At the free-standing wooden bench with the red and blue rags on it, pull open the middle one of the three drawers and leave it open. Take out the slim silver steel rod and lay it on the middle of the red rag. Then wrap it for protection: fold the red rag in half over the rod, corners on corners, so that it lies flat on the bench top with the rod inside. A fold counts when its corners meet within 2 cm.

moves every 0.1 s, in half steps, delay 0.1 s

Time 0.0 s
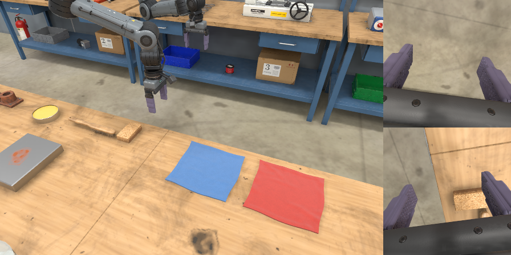C539 R462658482502600500463500407094e396554486 L503638585500600500408500539094e439606645

hold
B500501498
B501505493
B503510487
B504514480
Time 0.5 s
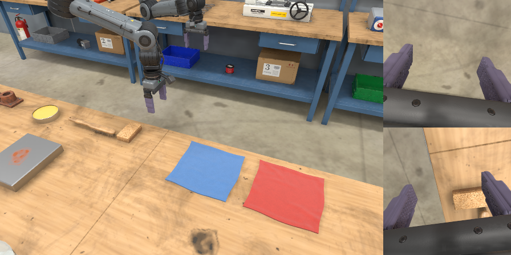C539 R461658482502600499461500408094e394554488 L504638584500600500409500540094e441606646

B505519473
B506524466
B508528460
B510531454
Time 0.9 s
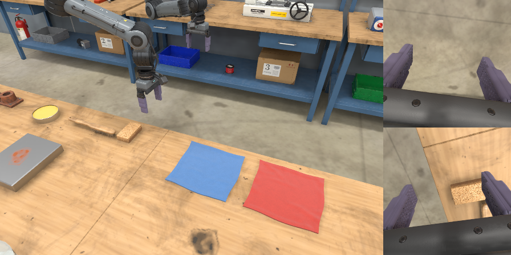C539 R453658482502600499452500412094e387554494 L506638579500600500413500549094e450606647

B511535449
B511539443
B512542438
B514545434
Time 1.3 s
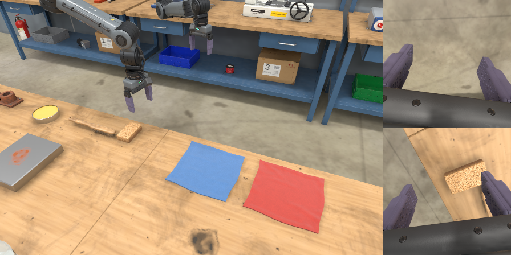C539 R442658483502600499440501420094e380554503 L509638572500600500421500562094e461606647

B516548430
B516550427
B517552424
B517554421
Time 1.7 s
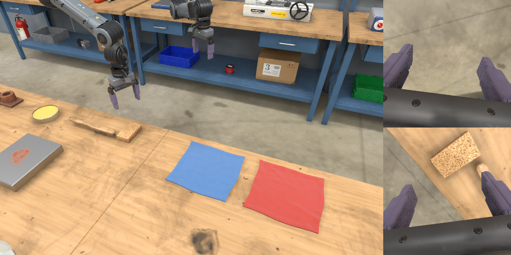C539 R424658489502600498422500438094e368554525 L511638558500600500439500579094e485606642

B518555420
B518556418
B519556417
B519556417
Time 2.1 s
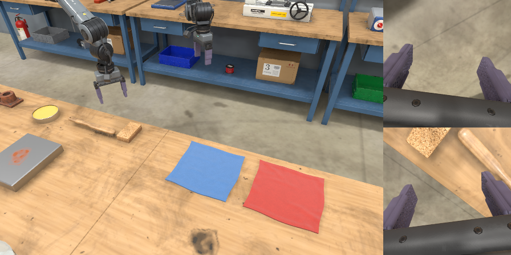C539 R408658499501600498409501459094e363554548 L509638544500600500461500592094e505606632

B519557417
B518556418
B517555420
B517553422
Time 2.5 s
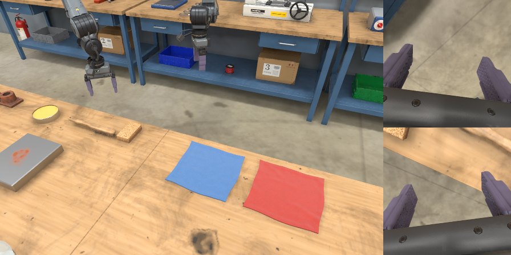C539 R395658513501600498401501484094e364554572 L504638531500600500485500599094e523606617

B517551424
B516550427
B515547431
B514545435
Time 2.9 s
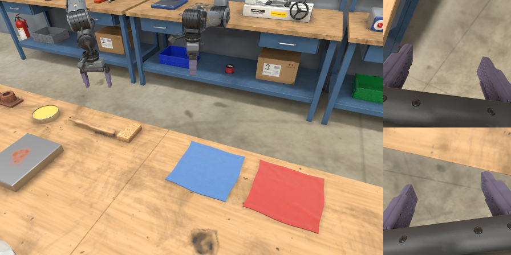C539 R387658528500600498400501506094e370554592 L497638521500600500508500600094e534606600

B513542439
B511538444
B510534449
B509531456
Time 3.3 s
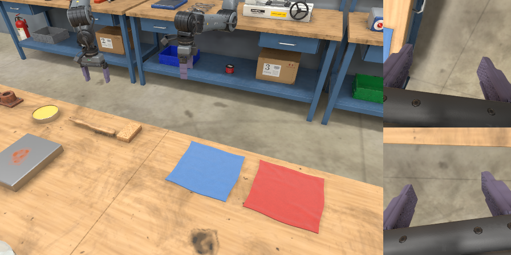C539 R383658540500600498403501524094e377554607 L490638514500600500525500597094e541606586

B508527461
B506522467
B505518474
B504514481
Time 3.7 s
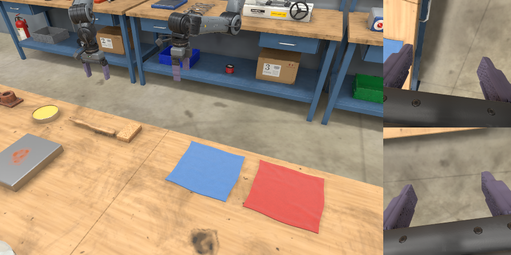C539 R381658548500600498406500534094e383554615 L485638511500600500535500594094e543606577

B502509487
B501504494
hold
hold
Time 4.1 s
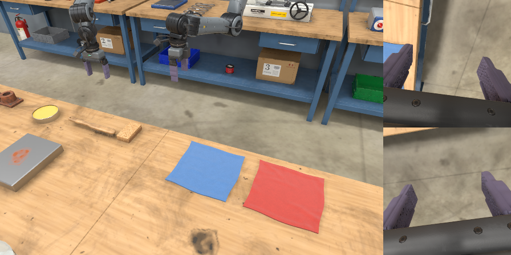C539 R381658549500600498407500536094e384554616 L484638510500600500537500593094e544606574

hold
hold
hold
R507492497497498501460 L498502499494510499460
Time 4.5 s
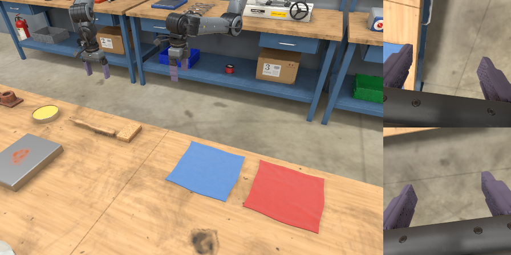C539 R381658549500600498407500536094e384554616 L484638510500600500537500593094e544606575

R513482494493496500460 L499502497488522497460
R520470491490494501460 L499504497482534496460
R523462489487490502460 L497506493475546494500
R533454485485488502460 L497508493470558488468
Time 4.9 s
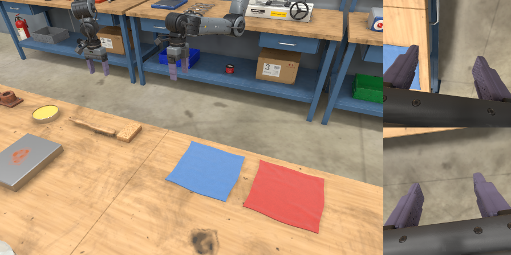C539 R385651547499600490405502531058e381552621 L484639509501599486560511580064e549608575

R536448484482488503473 L495506492465568485500
R538446484480488502500 L495506492463576480500
R539446482480488502500 L494508494464578475500
R539446482481488500500 L493506493465580469500
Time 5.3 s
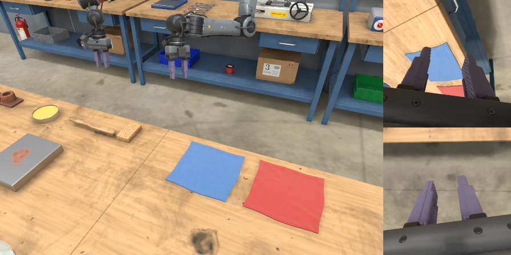C539 R393640544498597476402503522031e378548628 L483640507499591458594515531047e563607568

R539446482481486500500 L491506492465584465500
R537444483482486503500 L490506494468584461500
R539444482482488503500 L490508496470582458500
R539446482480488502500 L490506496471580456500
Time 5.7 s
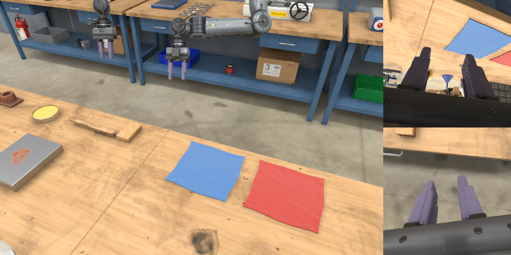C539 R402627540499593462401504511031e376545632 L481642506491578438594485468047e574597552

R538446484480486502500 L491506499475578454500
R538444484482486503500 L491508499477576450500e498424431
R538444484483488501500 L490510501476574448500
R538444481481488500500 L491510499477572446500
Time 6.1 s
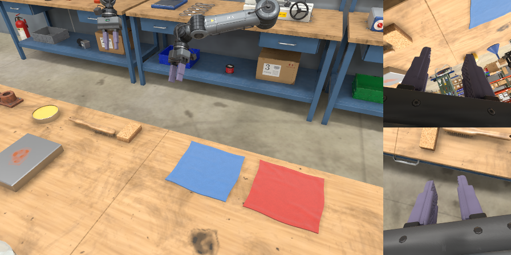C539 R410617536501587451400503502031e375543635 L479643506481571432556451434047e576585540

R538446484480486502500 L491512504481572446500
R536450487483488501500 L491510504486564451500
R531456488486490501500e497484505 L494508501487554457500
R522468490490492501500e496488502 L496508502490542466500
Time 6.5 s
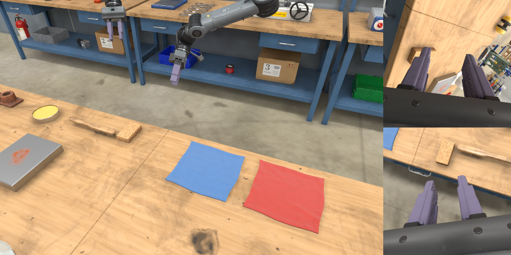C539 R418604532506579439400501492031e374540637 L477646507473569433489429431047e569567529

R516476493492494502500 L496504502494530475500
R509488496 L497502501498514487500
L499502502500504496500
hold
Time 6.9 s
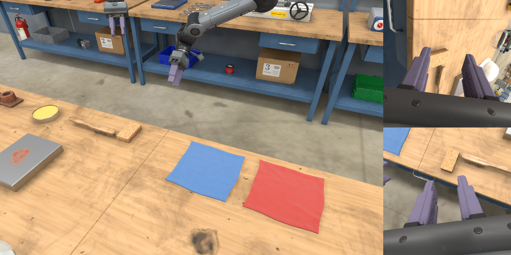C539 R420601531507577436401499489031e374540637 L477646507472571435471429435047e567564527

hold
hold
R500504500 L500504500
R500512500e500512500 L501512498e497506498
R502522501e500524500 L500522500e497518498
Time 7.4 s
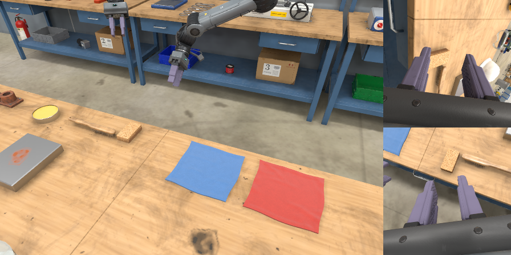C539 R420602531507577436401500489031e374541637 L477648507472571435471429435047e567565527

R502530501e499532502 L500530500e500530500
R500538500e499536502 L500536500e500536500
R500544500e500542500 L500544500e500540500
R500550500e499544502 L500550500e497542501
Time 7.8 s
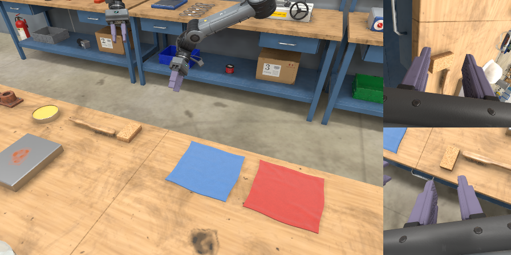C539 R420610531507577436401500489031e374549637 L477656507472571435471429435047e567573527

R500546500e500542500 L500546500e497540501
R500540500e499540502 L500538500e500538500
R498538499e499538502 L498536499e500538500
R500540500e499538502 L500540500e500538500
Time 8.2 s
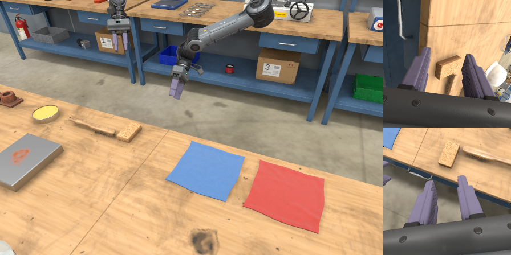C539 R421619531507577436401500489031e374556637 L477665507472571435471429435047e566579527

R500538500e500538500 L499538502e500538500
R500536500e500536500 L500536500e500538500
R500534500e500536500 L500536500e501538498
R500538500e499540502 L500540500e500540500
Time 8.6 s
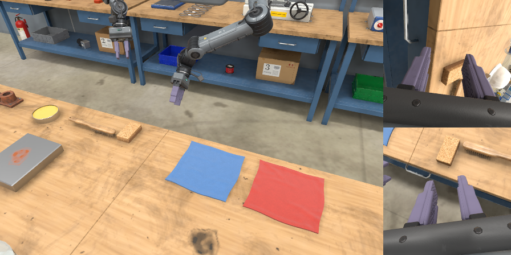C539 R420628531507577436401500489031e374566637 L477674507472571435471429435047e566590527

R500540500e500540500 L500540500e500540500
R500538500e500538500 L500538500e500538500
R500536500e500538500 L500536500e500538500
R500540500e500540500 L500540500e500540500
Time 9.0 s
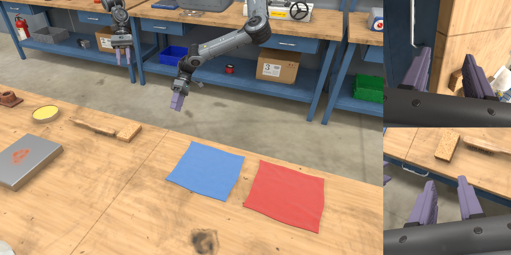C539 R420636531507577436401500489031e374573637 L477682507472571435471429435047e566596528

R500540500e500540500 L500540500e500540500
R500542500e500540500 L500540500e500540500
R500538500e500540500 L500538500e501540498
R500542500e499542502 L500542500e500542500
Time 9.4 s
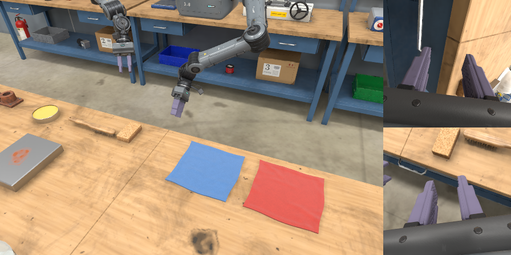C539 R420646531507577436401500489031e374584637 L477692507472571435471429435047e566608527

R500542500e499542502 L500542500e500540500
R500538500e500538500 L500536500e500538500
R500538500e500538500 L500536500e500538500
R500538500e500538500 L500540500e500540500
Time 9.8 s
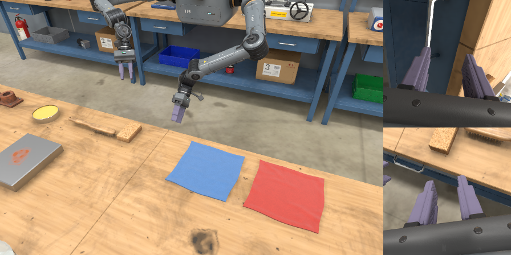C539 R420655531507577436401500489031e374593637 L477700507472571435471429435047e566616527

R500538500e500540500 L500540500e500540500
R500540500e500540500 L500540500e500540500
R500540500e500540500 L500538500e502540501
R500534500e500536500 L500536500e503538499
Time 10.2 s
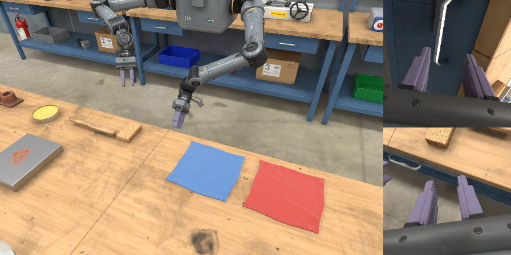C539 R420663531507577436401500489031e374600637 L477708507472571435471429435047e566623527

R500528500e500534500 L500530500e503536499
R500522500e500528500 L500520500e504530498
R500512500 L500512500e503518499
hold
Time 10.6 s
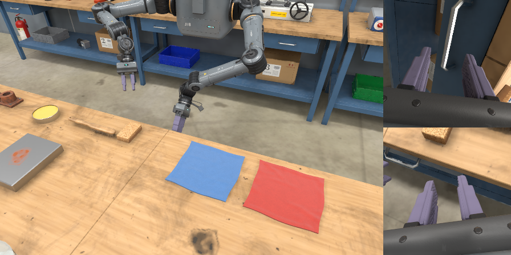C539 R420668532507577436401500489031e374608637 L477714507472571435471429435047e567632527

hold
hold
hold
R500502500
L499502497500500500491
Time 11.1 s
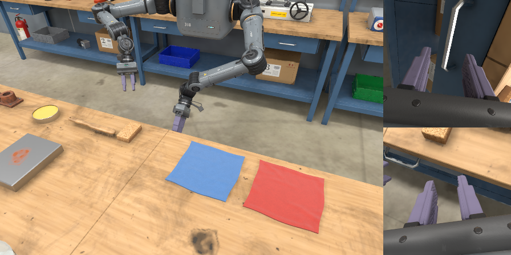C539 R420668531507577436401500489031e374607637 L477714507472571435471429435047e567631527

L496508491
L493516484
L488526474
L485532467
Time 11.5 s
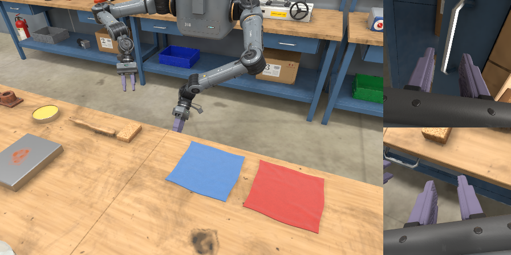C539 R420669531507577436401500489031e374607637 L475718503472571435471429435038e564632528

L486534466
L486532470
L487530471
L490528475
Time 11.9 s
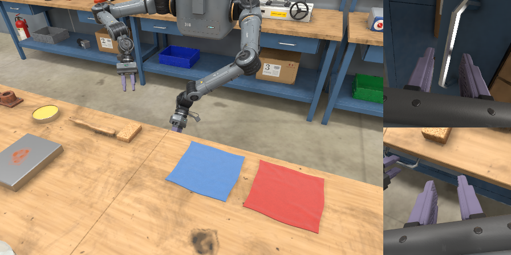C539 R420669531507577436401500489031e374607637 L472725496472571435471429435038e559633529

L493522481
L496514488
hold
L500502500
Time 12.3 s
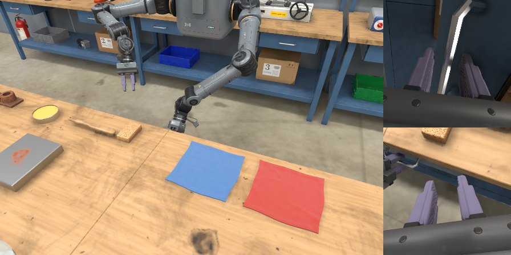C539 R420669531507577436401500489031e374607637 L471728493472571435471429435038e557634530

L500502500499500502462
Le495494497
L500500500500500500500
hold
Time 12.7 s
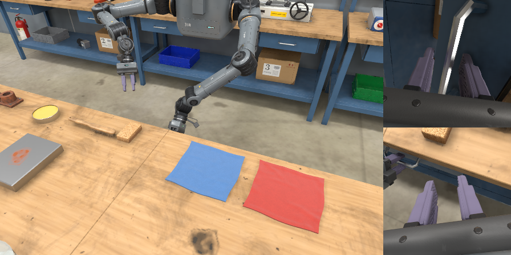C539 R420669531507577436401500489031e374608637 L471728493471570435472429436034e556634529

hold
hold
hold
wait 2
L504502512
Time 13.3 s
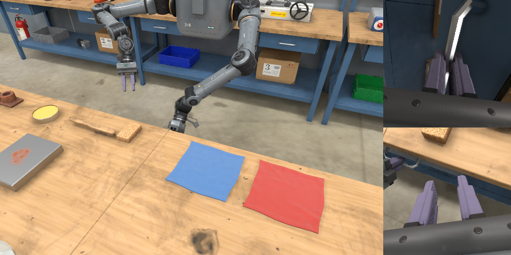C539 R420669531507577436401500489031e374608637 L470728493471570435472429436012e556633529

L510502525
L521502550
L530502573
L537502589
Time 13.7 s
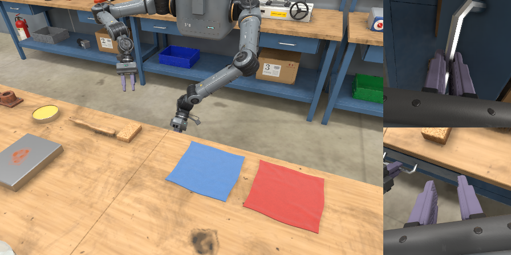C539 R420668531507577436401500489031e374608637 L475728502471570435472429436012e560634529

L539502592e525506501
L538502594e520508503
L539502592e518512504
L540502595e515514507
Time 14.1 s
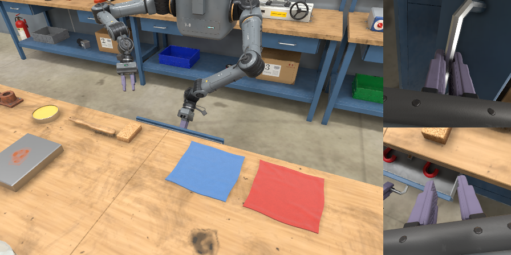C539 R420669531507577436401500489031e374608637 L484728523471570435472429436012e566637530

L540502595e509516508
L540502595e502516508
L540502595
L542502596
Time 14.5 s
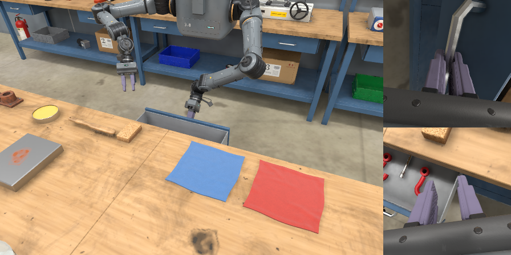C539 R420669531507577436401500489031e374608637 L491728541471570435472429436012e566639531

L542502596
L539502592
L536502583
L527502563
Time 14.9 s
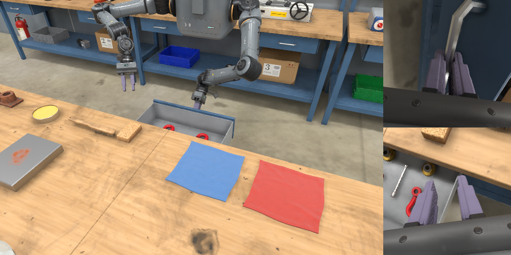C539 R420669531507577436401500489031e374608637 L501728563471570435472429436012e562645535

L517502541
L509502520
hold
hold
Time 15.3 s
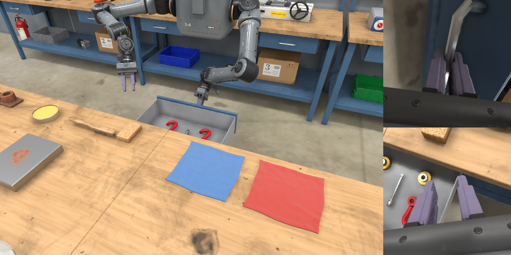C539 R420669531507577436401500489031e374608637 L504728568472570435472429436012e561647536

hold
L502502501502500501526
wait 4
L498500499500500500500
hold
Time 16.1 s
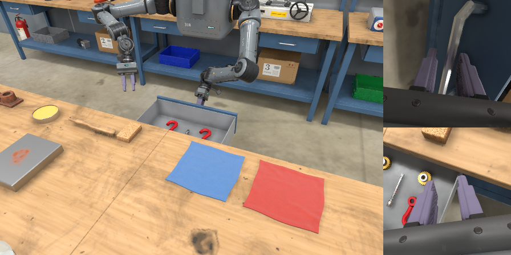C539 R421669531507577436401500489031e374608637 L504728569471571435472429435038e561647536

hold
L502498504
L505488510
L507474519501502498509
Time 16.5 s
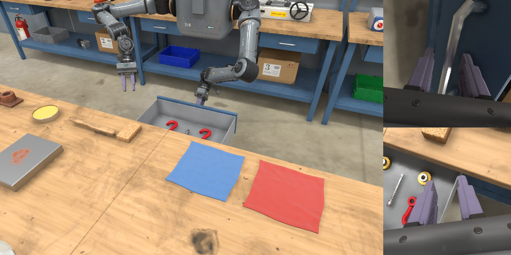C539 R420669531507577436401500489031e374608637 L504728569471570435472429435038e561647537

L510454525499506494500
L509440520497514489500
L500438500494522482500
L492442479494526480500
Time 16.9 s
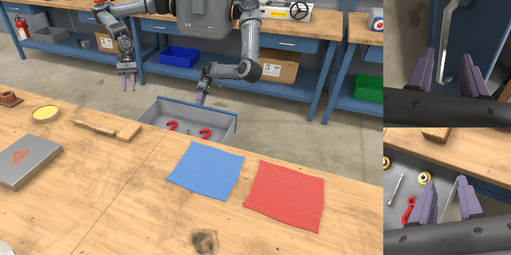C539 R420669532507577436401500489031e374608638 L506717574471572437462431439038e569648536

L487448471492526479500
L487452471492526479500
L486460470495528478500
L484470464495528478500
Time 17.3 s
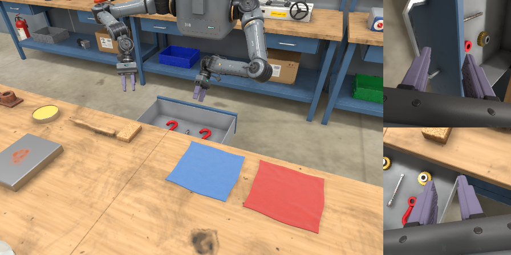C539 R420669531507577436401500489031e374608637 L503706568470573439440436452047e581648537

L482476461492528479500
L480484460492528479500
L480492457493528477500
L480498452493528477500
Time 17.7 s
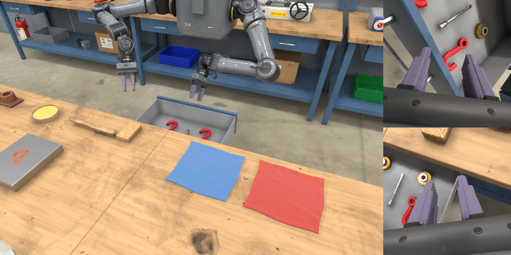C539 R420669531507577436401500489031e374608637 L499702559471576441421446470047e591652542

L480502452494528480500
L478504451494528480500
L478504451493528477500
L477504453493528477500
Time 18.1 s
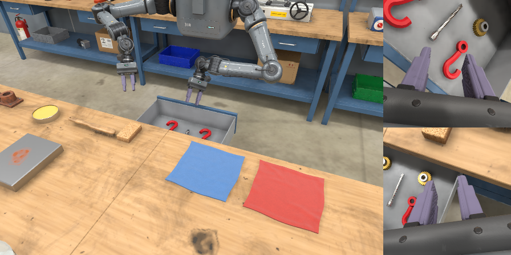C539 R420669531507577436401500489031e374608637 L494702548472578444409460490047e596660552

L478506451492528479500
L479512450492528479500
L481518451493528477500
L478528451495528478500
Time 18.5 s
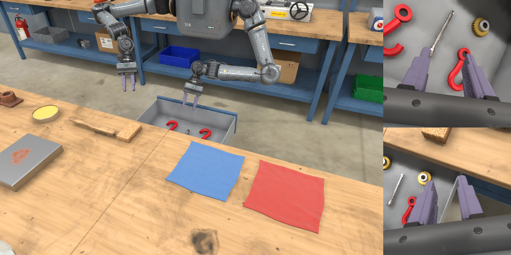C539 R420669531507577436401500489031e374608637 L490705537474580446404477512047e593667560

L478544451494528480500
L481558451494526480500
L484568453494522482500
L486566466497518486500
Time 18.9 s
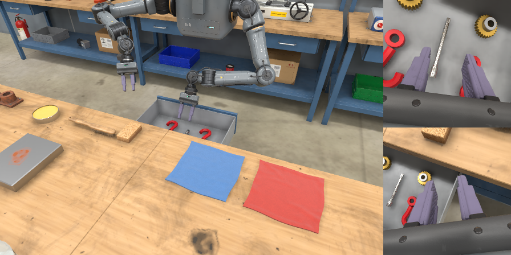C539 R420669531507577436401500489031e374608637 L485715526476581447406493532047e586665555

L490548478496512491500
L495528490499508494500e491496492
L498512496
hold
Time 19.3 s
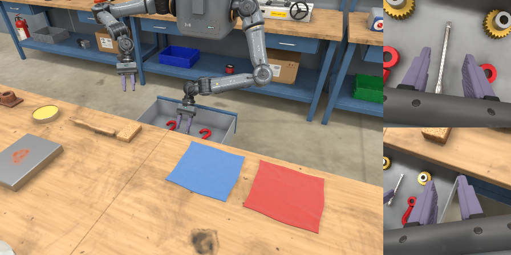C539 R420669531507577436401500489031e374608637 L483725522477582447408500540047e584663552

hold
hold
L501508498500500500493
L499518497
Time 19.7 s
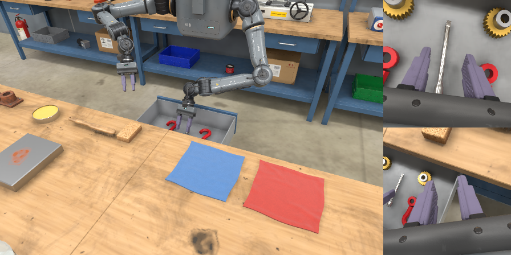C539 R420669531507577436401500489031e374608637 L483726522477582448409500540047e584663552

L499532494500498500500
L497544493
L499544494
L499536497
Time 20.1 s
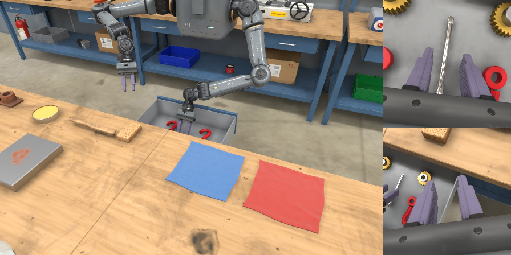C539 R420669531507577436401500489031e374608637 L482734521477582447408500539040e581662550

L501528498
L500520500
L500510500
hold
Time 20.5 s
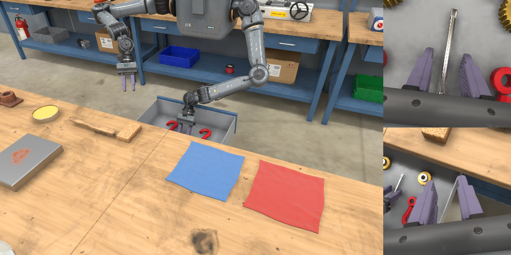C539 R420669531507577436401500489031e374608637 L482738521477582447408500540040e580662549

L500502500500500500460
hold
hold
hold
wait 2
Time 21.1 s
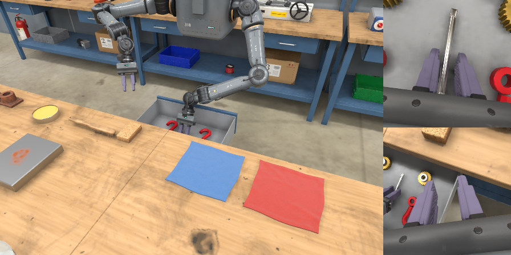C539 R420669531507577436401500489031e374608637 L482738521477582447408500540011e580662549

hold
hold
L500500500
L500488500
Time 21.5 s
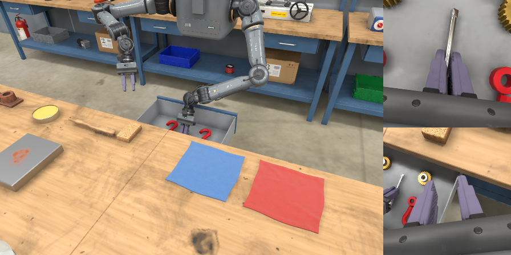C539 R420669531507577436401500489031e374608637 L482738521477582447408500540010e580662549

L500472500
L500442500
L500418500500498500500
L502402501500490500500
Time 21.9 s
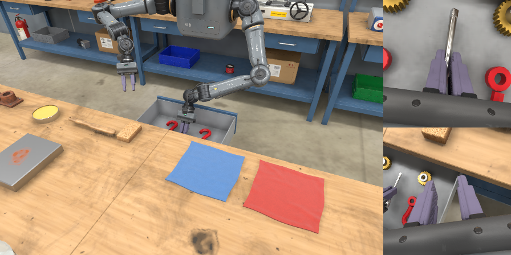C539 R420669531507577436401500489031e374608637 L482729521477582447408500540010e583663551

L502396504500484500500
L502394504500482500500
L505394503498478499500
L506392501498476499500e448538557
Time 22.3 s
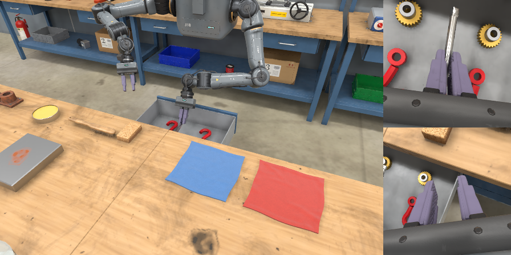C539 R420669531507577436401500489031e374608637 L483706521483582445404499529010e578673564

L509392496500476500500e444524541
L521398485500472500500
L536408468498468499500
L551430447501468498500
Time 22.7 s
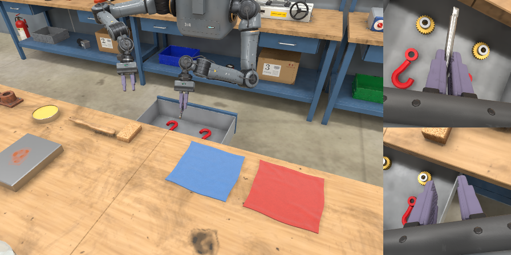C539 R420669532507577436401500489031e374608637 L487684519494582443400499510010e567676570

L562450430501468498500
L567468422498470499500
L569480418498472499500
L572484418500472500500
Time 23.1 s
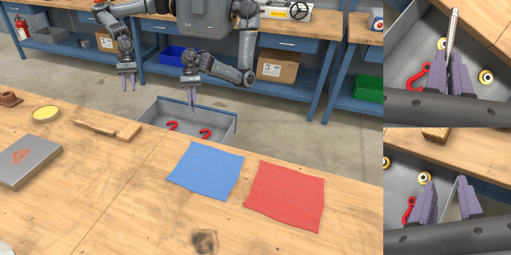C539 R420669531507577436401500489031e374608637 L501674504508582443401500486010e566674566

L571484419500472500500
L570484421498472499500
L570484421498472499500
L565484425500472500500
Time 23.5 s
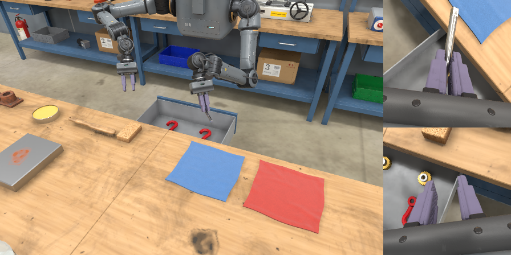C539 R420669531507577436401500489031e374608637 L516671485520582446406500465010e569669558

L558486432500476500500
L542490451499484502500
L525494471499490502500
L512498488
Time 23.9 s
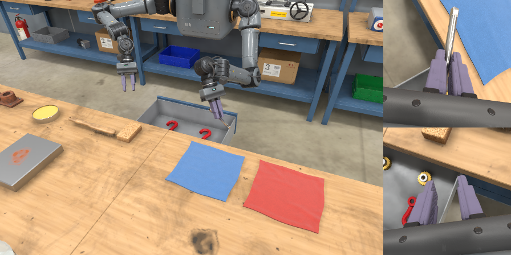C539 R420669531507577436401500489031e374608637 L526669473527582450412500452010e570666553

hold
L497500501498500499500
L497500501
hold
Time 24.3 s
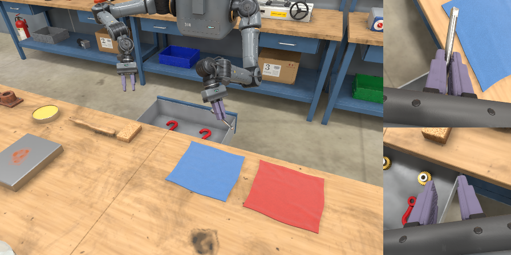C539 R420669531507577436401500489031e374608637 L528669471529582450414500450010e571665552

L500498500
B504498503
B512496509
B521494516
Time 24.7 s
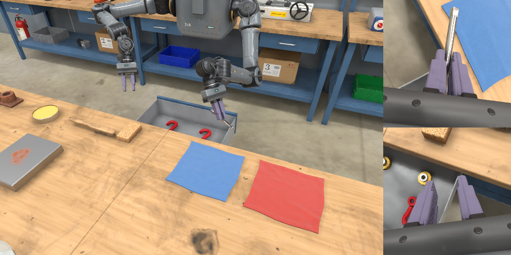C539 R421669530507577436401500488031e372608634 L528669471529582450414500449010e570665551

B530493523
B537491528
B544489533
B550487538
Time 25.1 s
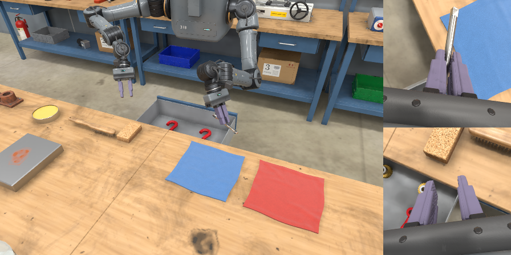C539 R420669512512577437402500481031e364608609 L532668460532582452418500443010e568665543

B556486542
B560485546
B563484548
B566484550
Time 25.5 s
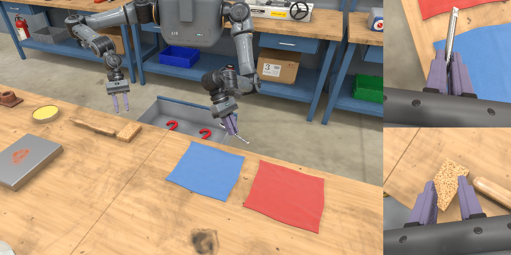C539 R423669478520577439405500468031e354608566 L540668443538582457426499433010e565665529

B567484550
B566484550
B565485549
B563485548
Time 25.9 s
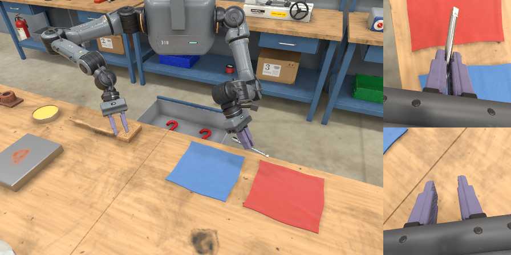C539 R430668445528577442410500455031e350608529 L551668426544582463436499423010e564665516

B560486545
B555486542
B550487538
B543489533
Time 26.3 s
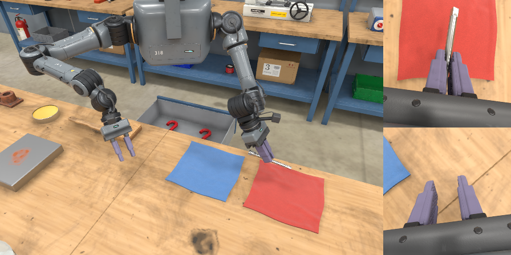C539 R444668409537577448419500442031e352608475 L567668408549582470449499414010e566665499

B536491527
B528493522
B520494516
B510497509
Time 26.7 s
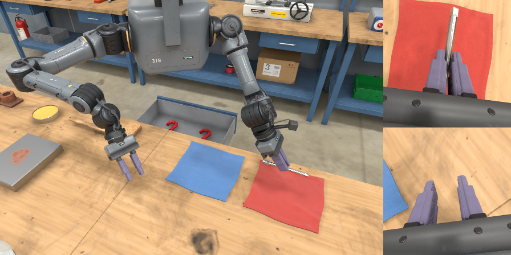C539 R454668391541577451423500436031e356608453 L576668401551582474456499410010e567665492

hold
hold
hold
hold
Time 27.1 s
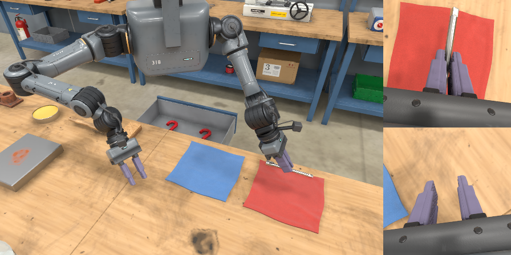C539 R455669390541577451424500435031e357608452 L577668401552582475457500410010e568665492

hold
hold
R513502506500498500500 L500504500
R527502510502494501500 L501510498
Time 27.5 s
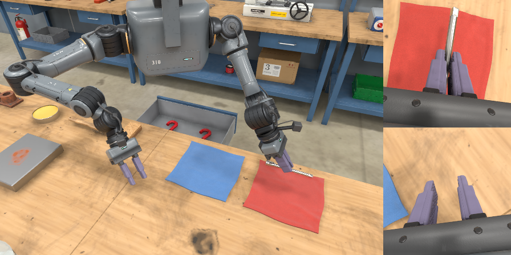C539 R455669390541577451424500435031e357608451 L577668401552582475457500410010e568665492

R551504520502488501500 L502522497
R575506527501484503500 L503530495
R589508534502482504500 L504536493
R596508536502480504500 L504540493
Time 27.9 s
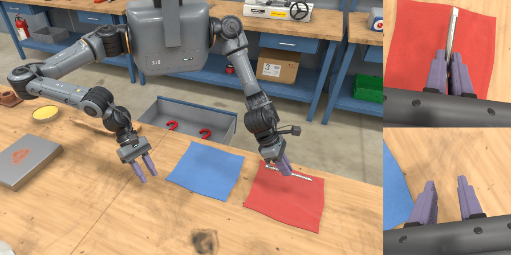C539 R465670394544578455430499429031e363609446 L577673400552582475457500410010e569665493

R597508537502478504500 L502540492
R598508539503478502500e579500459 L502540492
R598508539503480502500 L502540492
R596508538502480504500 L502540492
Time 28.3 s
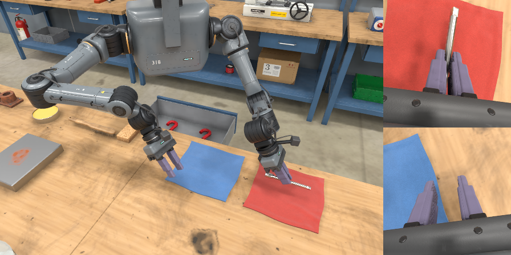C539 R490672403549580466443500418031e384610434 L578683398552582475457500410010e571665494

R595508537502480504500 L501540494
R589508534503482502500 L501536494
R578506529502488501500 L500532496502500501500
R564506526 L501528498
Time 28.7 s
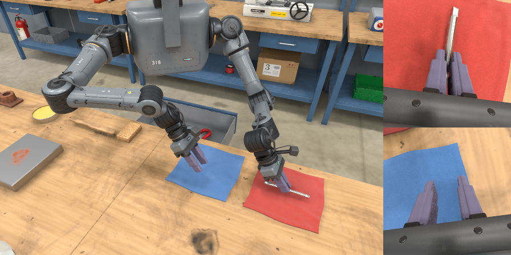C539 R508673410551582474454500411031e398611430 L578691397552582475457500410010e572665495

R547504519500498500500 L500522500500500500500
R530502512 L500516500
R514500504
L499508502
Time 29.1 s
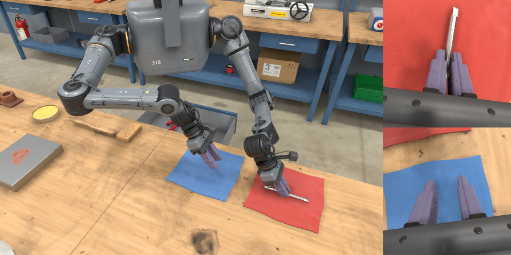C539 R520674414552582475457500410031e410612428 L579695396552582475457500410010e572665495

hold
hold
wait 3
R498502503
hold
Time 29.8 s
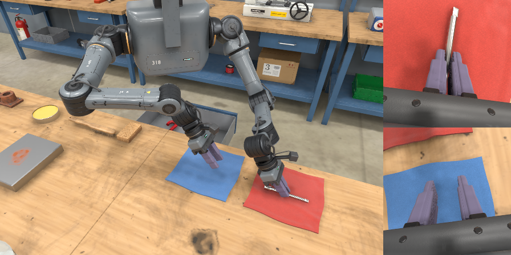C539 R520674414552582475457500410031e409612428 L579695396552582475457500410010e572665495

hold
hold
L499508502500500500521
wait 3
L500508504
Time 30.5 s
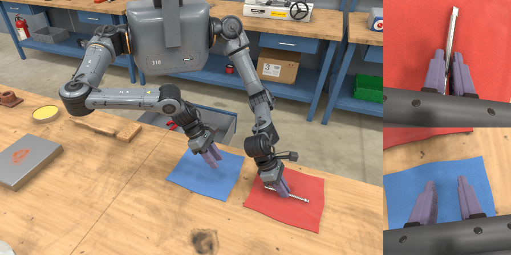C539 R520674414552582475457500410031e409613428 L579695396551582475457500410027e572665495

R499500502
R503500502 L501502506
R509502505 L500490504
R523504512 L502468504
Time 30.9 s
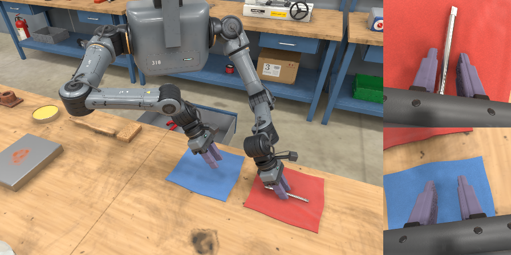C539 R520674414552582475457500410031e410613428 L579695396552582475457500410031e572665495

R543508517 L510442504
R565510524 L528440512499500497500
R581514533 L553464525
R591516540 L568486538499500497500
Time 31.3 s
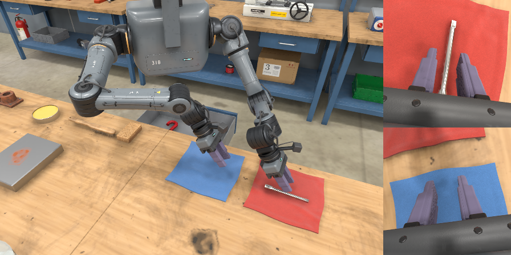C539 R531676418552582475457500410031e424614429 L583684398552581475457500410031e573666497

R592516541 L575496542499500497500
R592516538 L578500541499500497500
R592516538 L577500538498500496500
R587516537 L573500538
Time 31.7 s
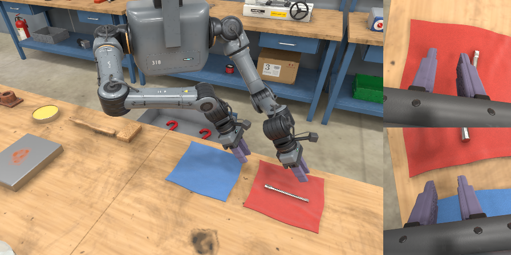C539 R549680425552582476457500410031e440616432 L597683406553581474457500410031e577667504

R581514533 L570500536499500497500
R564510526 L553500528499500497500
R542506516 L536500518
R521504508 L518500509
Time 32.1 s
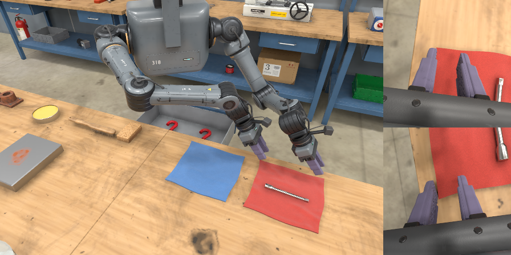C539 R567683432552582475457500410031e457617440 L612683413555579474457500410031e581668512

hold
hold
hold
hold
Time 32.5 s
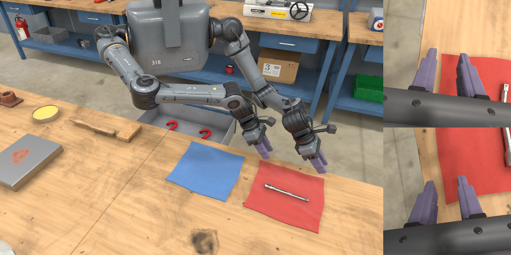C539 R570683433552582475457500410031e460617441 L615683414555579473457500410031e581668513

hold
hold
R503500499
hold
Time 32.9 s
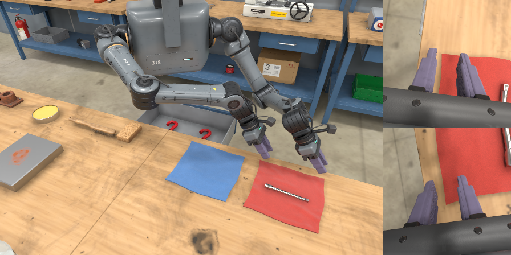C539 R570683433552582475457500410031e460617441 L615683414555579473457500410031e581668513

hold
hold
R498508499 L499508497
R499518497 L499518494
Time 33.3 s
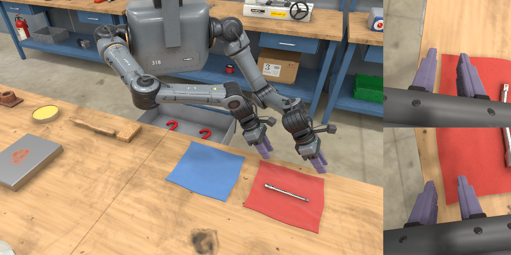C539 R570683433552582475457500410031e460617442 L615683414555579473457500410031e581668513

R498532496 L496532491
R499540494 L496540488500498500500
R499538494 L497538489
R499532497500498500500 L497532493
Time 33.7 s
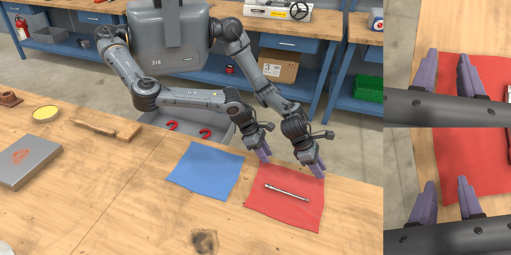C539 R570691432552582475457500410031e460621442 L614690412556579474458500409031e584666513

R500524500 L499524497
R500518500500500500491 L498518499500500500491
R500510500 L498510499
R497506498500500500490 L499506497500500500490
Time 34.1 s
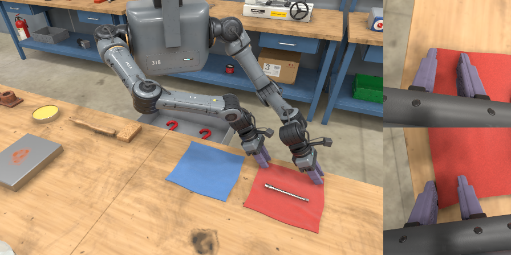C539 R570695432552582476457500410031e460622443 L614695411556579474458500409031e585665513

R495506497 L497506498
R496506495500500500490 L497506498
R494506494500500500490 L497506498500500500490
R494506494501500503494 L496506495500502500490
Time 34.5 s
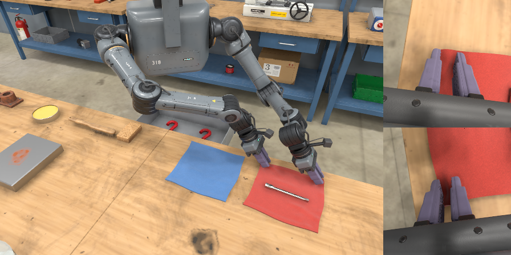C539 R570695431553581475457500409012e459622443 L614695410556579474458500409015e585665513

R494506494501500503494 L496506495502502501494
R495506497 L496506495502500501494
R493506496 L497506498
hold
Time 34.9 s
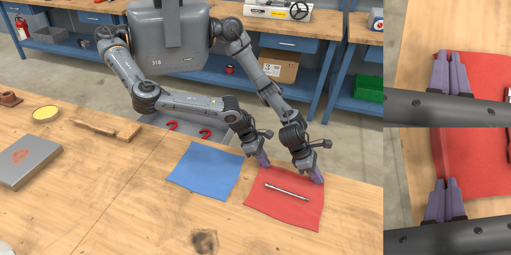C539 R569695430552582476458500409005e459622442 L613695409556579474458500409005e585665512

L497506501
L497506501500500500490
hold
hold
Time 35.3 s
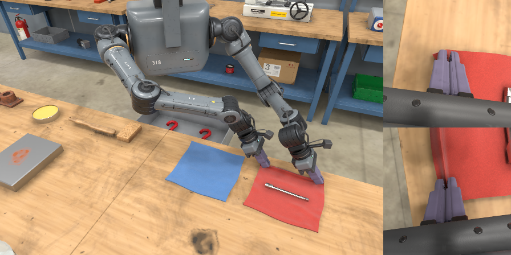C539 R569695430552582476458500409005e459622442 L613695409556578474458500409004e586665512

R493494496 L495494497502502501500
R492480490 L494480491
R492464483 L492462483500502500500
R491450476 L491450476500504500500
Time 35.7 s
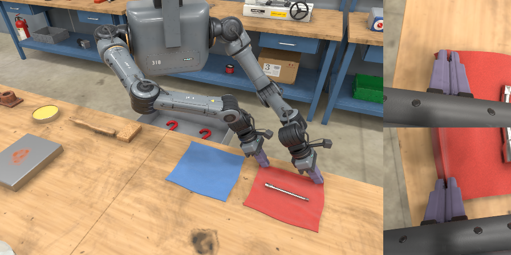C539 R568692429552582476458500409004e458620441 L612692408555579474457500410004e584665509

R487446464 L487446464500506500500
R480448452 L482448453500506500500
R475456442 L475456442500508500500
R473464434 L473466434500510500500
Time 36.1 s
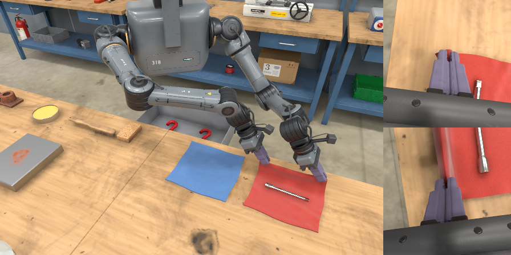C539 R564681420552582476458500409004e453613437 L608681399554579471453500412004e580662498

R472482431 L470484430500512500500
R470502430 L470500430498512499500
R472520435 L473518437498512499500
R477530446 L476532443500510500500
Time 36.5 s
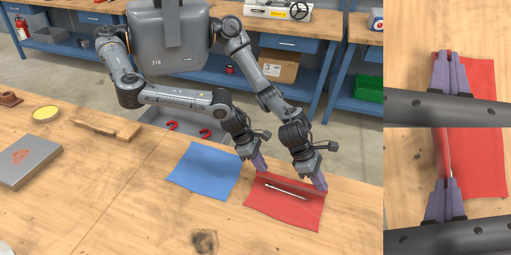C539 R558678405552582476458500409004e449612434 L601678384552579467446500416004e579655487

R479538454 L480538452499508502500
R482540461 L483538459499506502500
R486536470 L486536470500506500500
R490532478 L490532478
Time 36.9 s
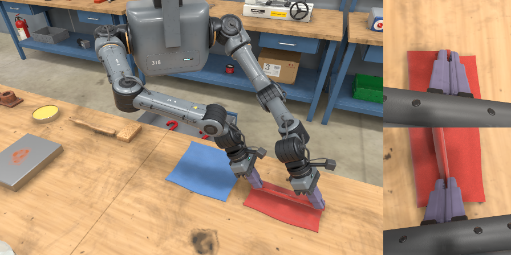C539 R553686395552582476458500409004e448615435 L597686374550579464442500419004e577650481

R493530484 L495528485498504499500e491500495
R495524490500500500529 L496522491500502500530
R497512493 L498514496500502500500
L498504496
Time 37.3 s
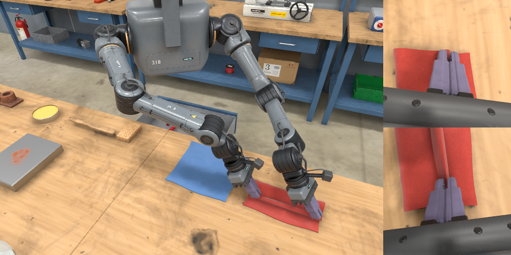C539 R552692392552582476458500409004e448617435 L596692371549579464440501420004e576650480

hold
hold
L500500500
hold
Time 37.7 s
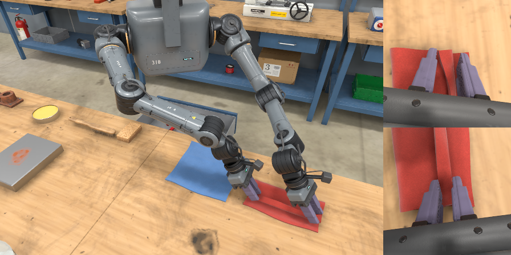C539 R552692392552582476458500409025e448617436 L596692371549579463440500420034e576650480

hold
R498500499 L501500498
R494500491 L497500489500504500500
R489500479 L491500476500510500500
R483500466 L488500462500514500500
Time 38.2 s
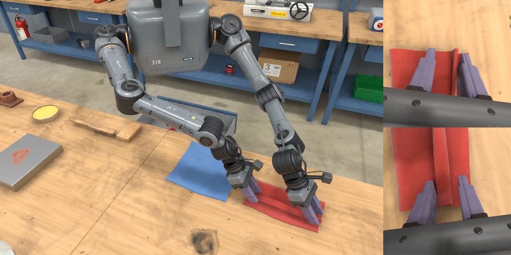C539 R551692390552582476458500409033e448617435 L595692369548579462438500422034e575649479

R477500458 L484500453500518500500
R475500454 L483498447500522500500
R475494456 L483492452499520502500
R480468476 L487468471499512502500
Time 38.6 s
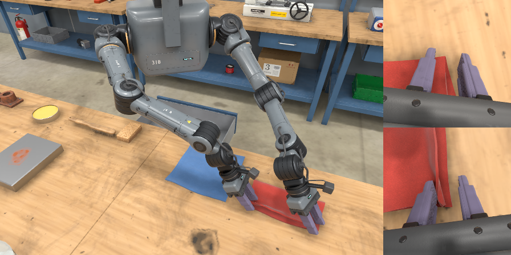C539 R546692381552582476458500409033e447616435 L592692358542579456427501432034e572642472

R486438496500500500540 L487440494500506500540
R491420515500500500540 L489420514500502500540
R492414528500500500540 L494416529500500500540
R492420535500500500540 L495420535500500500540
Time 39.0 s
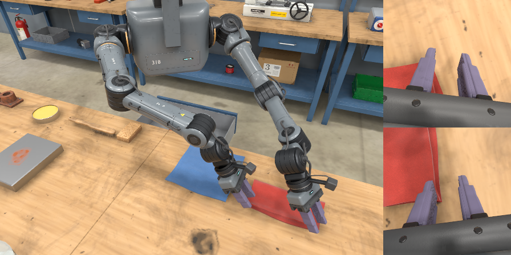C539 R543678382552582476458500409033e440608431 L589678358540579453424500435034e574642473

R496432533500500500540 L496430533500500500540
R497452524500500500540 L499452525500500500540
R498470515502500501537 L501470514500498500532
R499486506 L500488507
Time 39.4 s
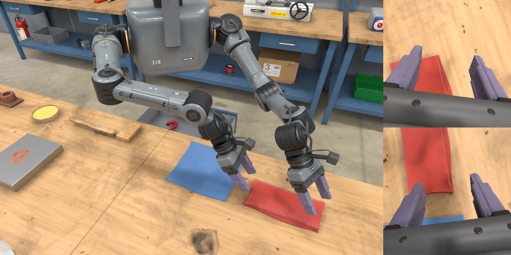C539 R542665388552582475457500409073e436603429 L588665364540579453424500435074e573645474

R501494503500500500500 L499496502
hold
hold
hold
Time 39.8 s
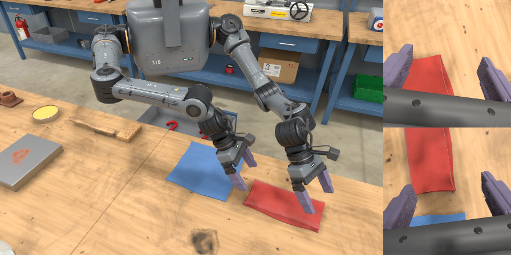C539 R542663388552582475457500410094e436602429 L588664365540579453424500434094e573645474

hold
hold
hold
hold
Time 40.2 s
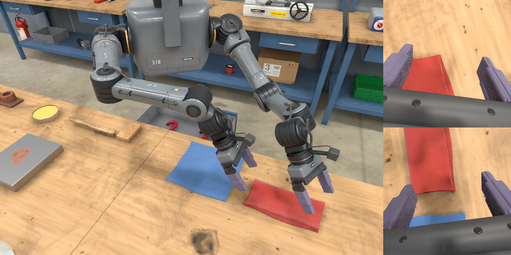C539 R542664388552582476457500410094e436602429 L588664365540579453425500434094e573645474

hold
hold
hold
hold
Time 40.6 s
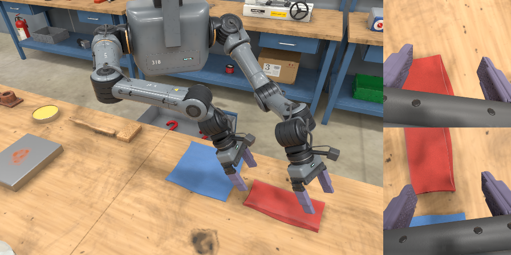C539 R542664388552582476457500410094e436602429 L588664365540579453425500434094e573645474

done
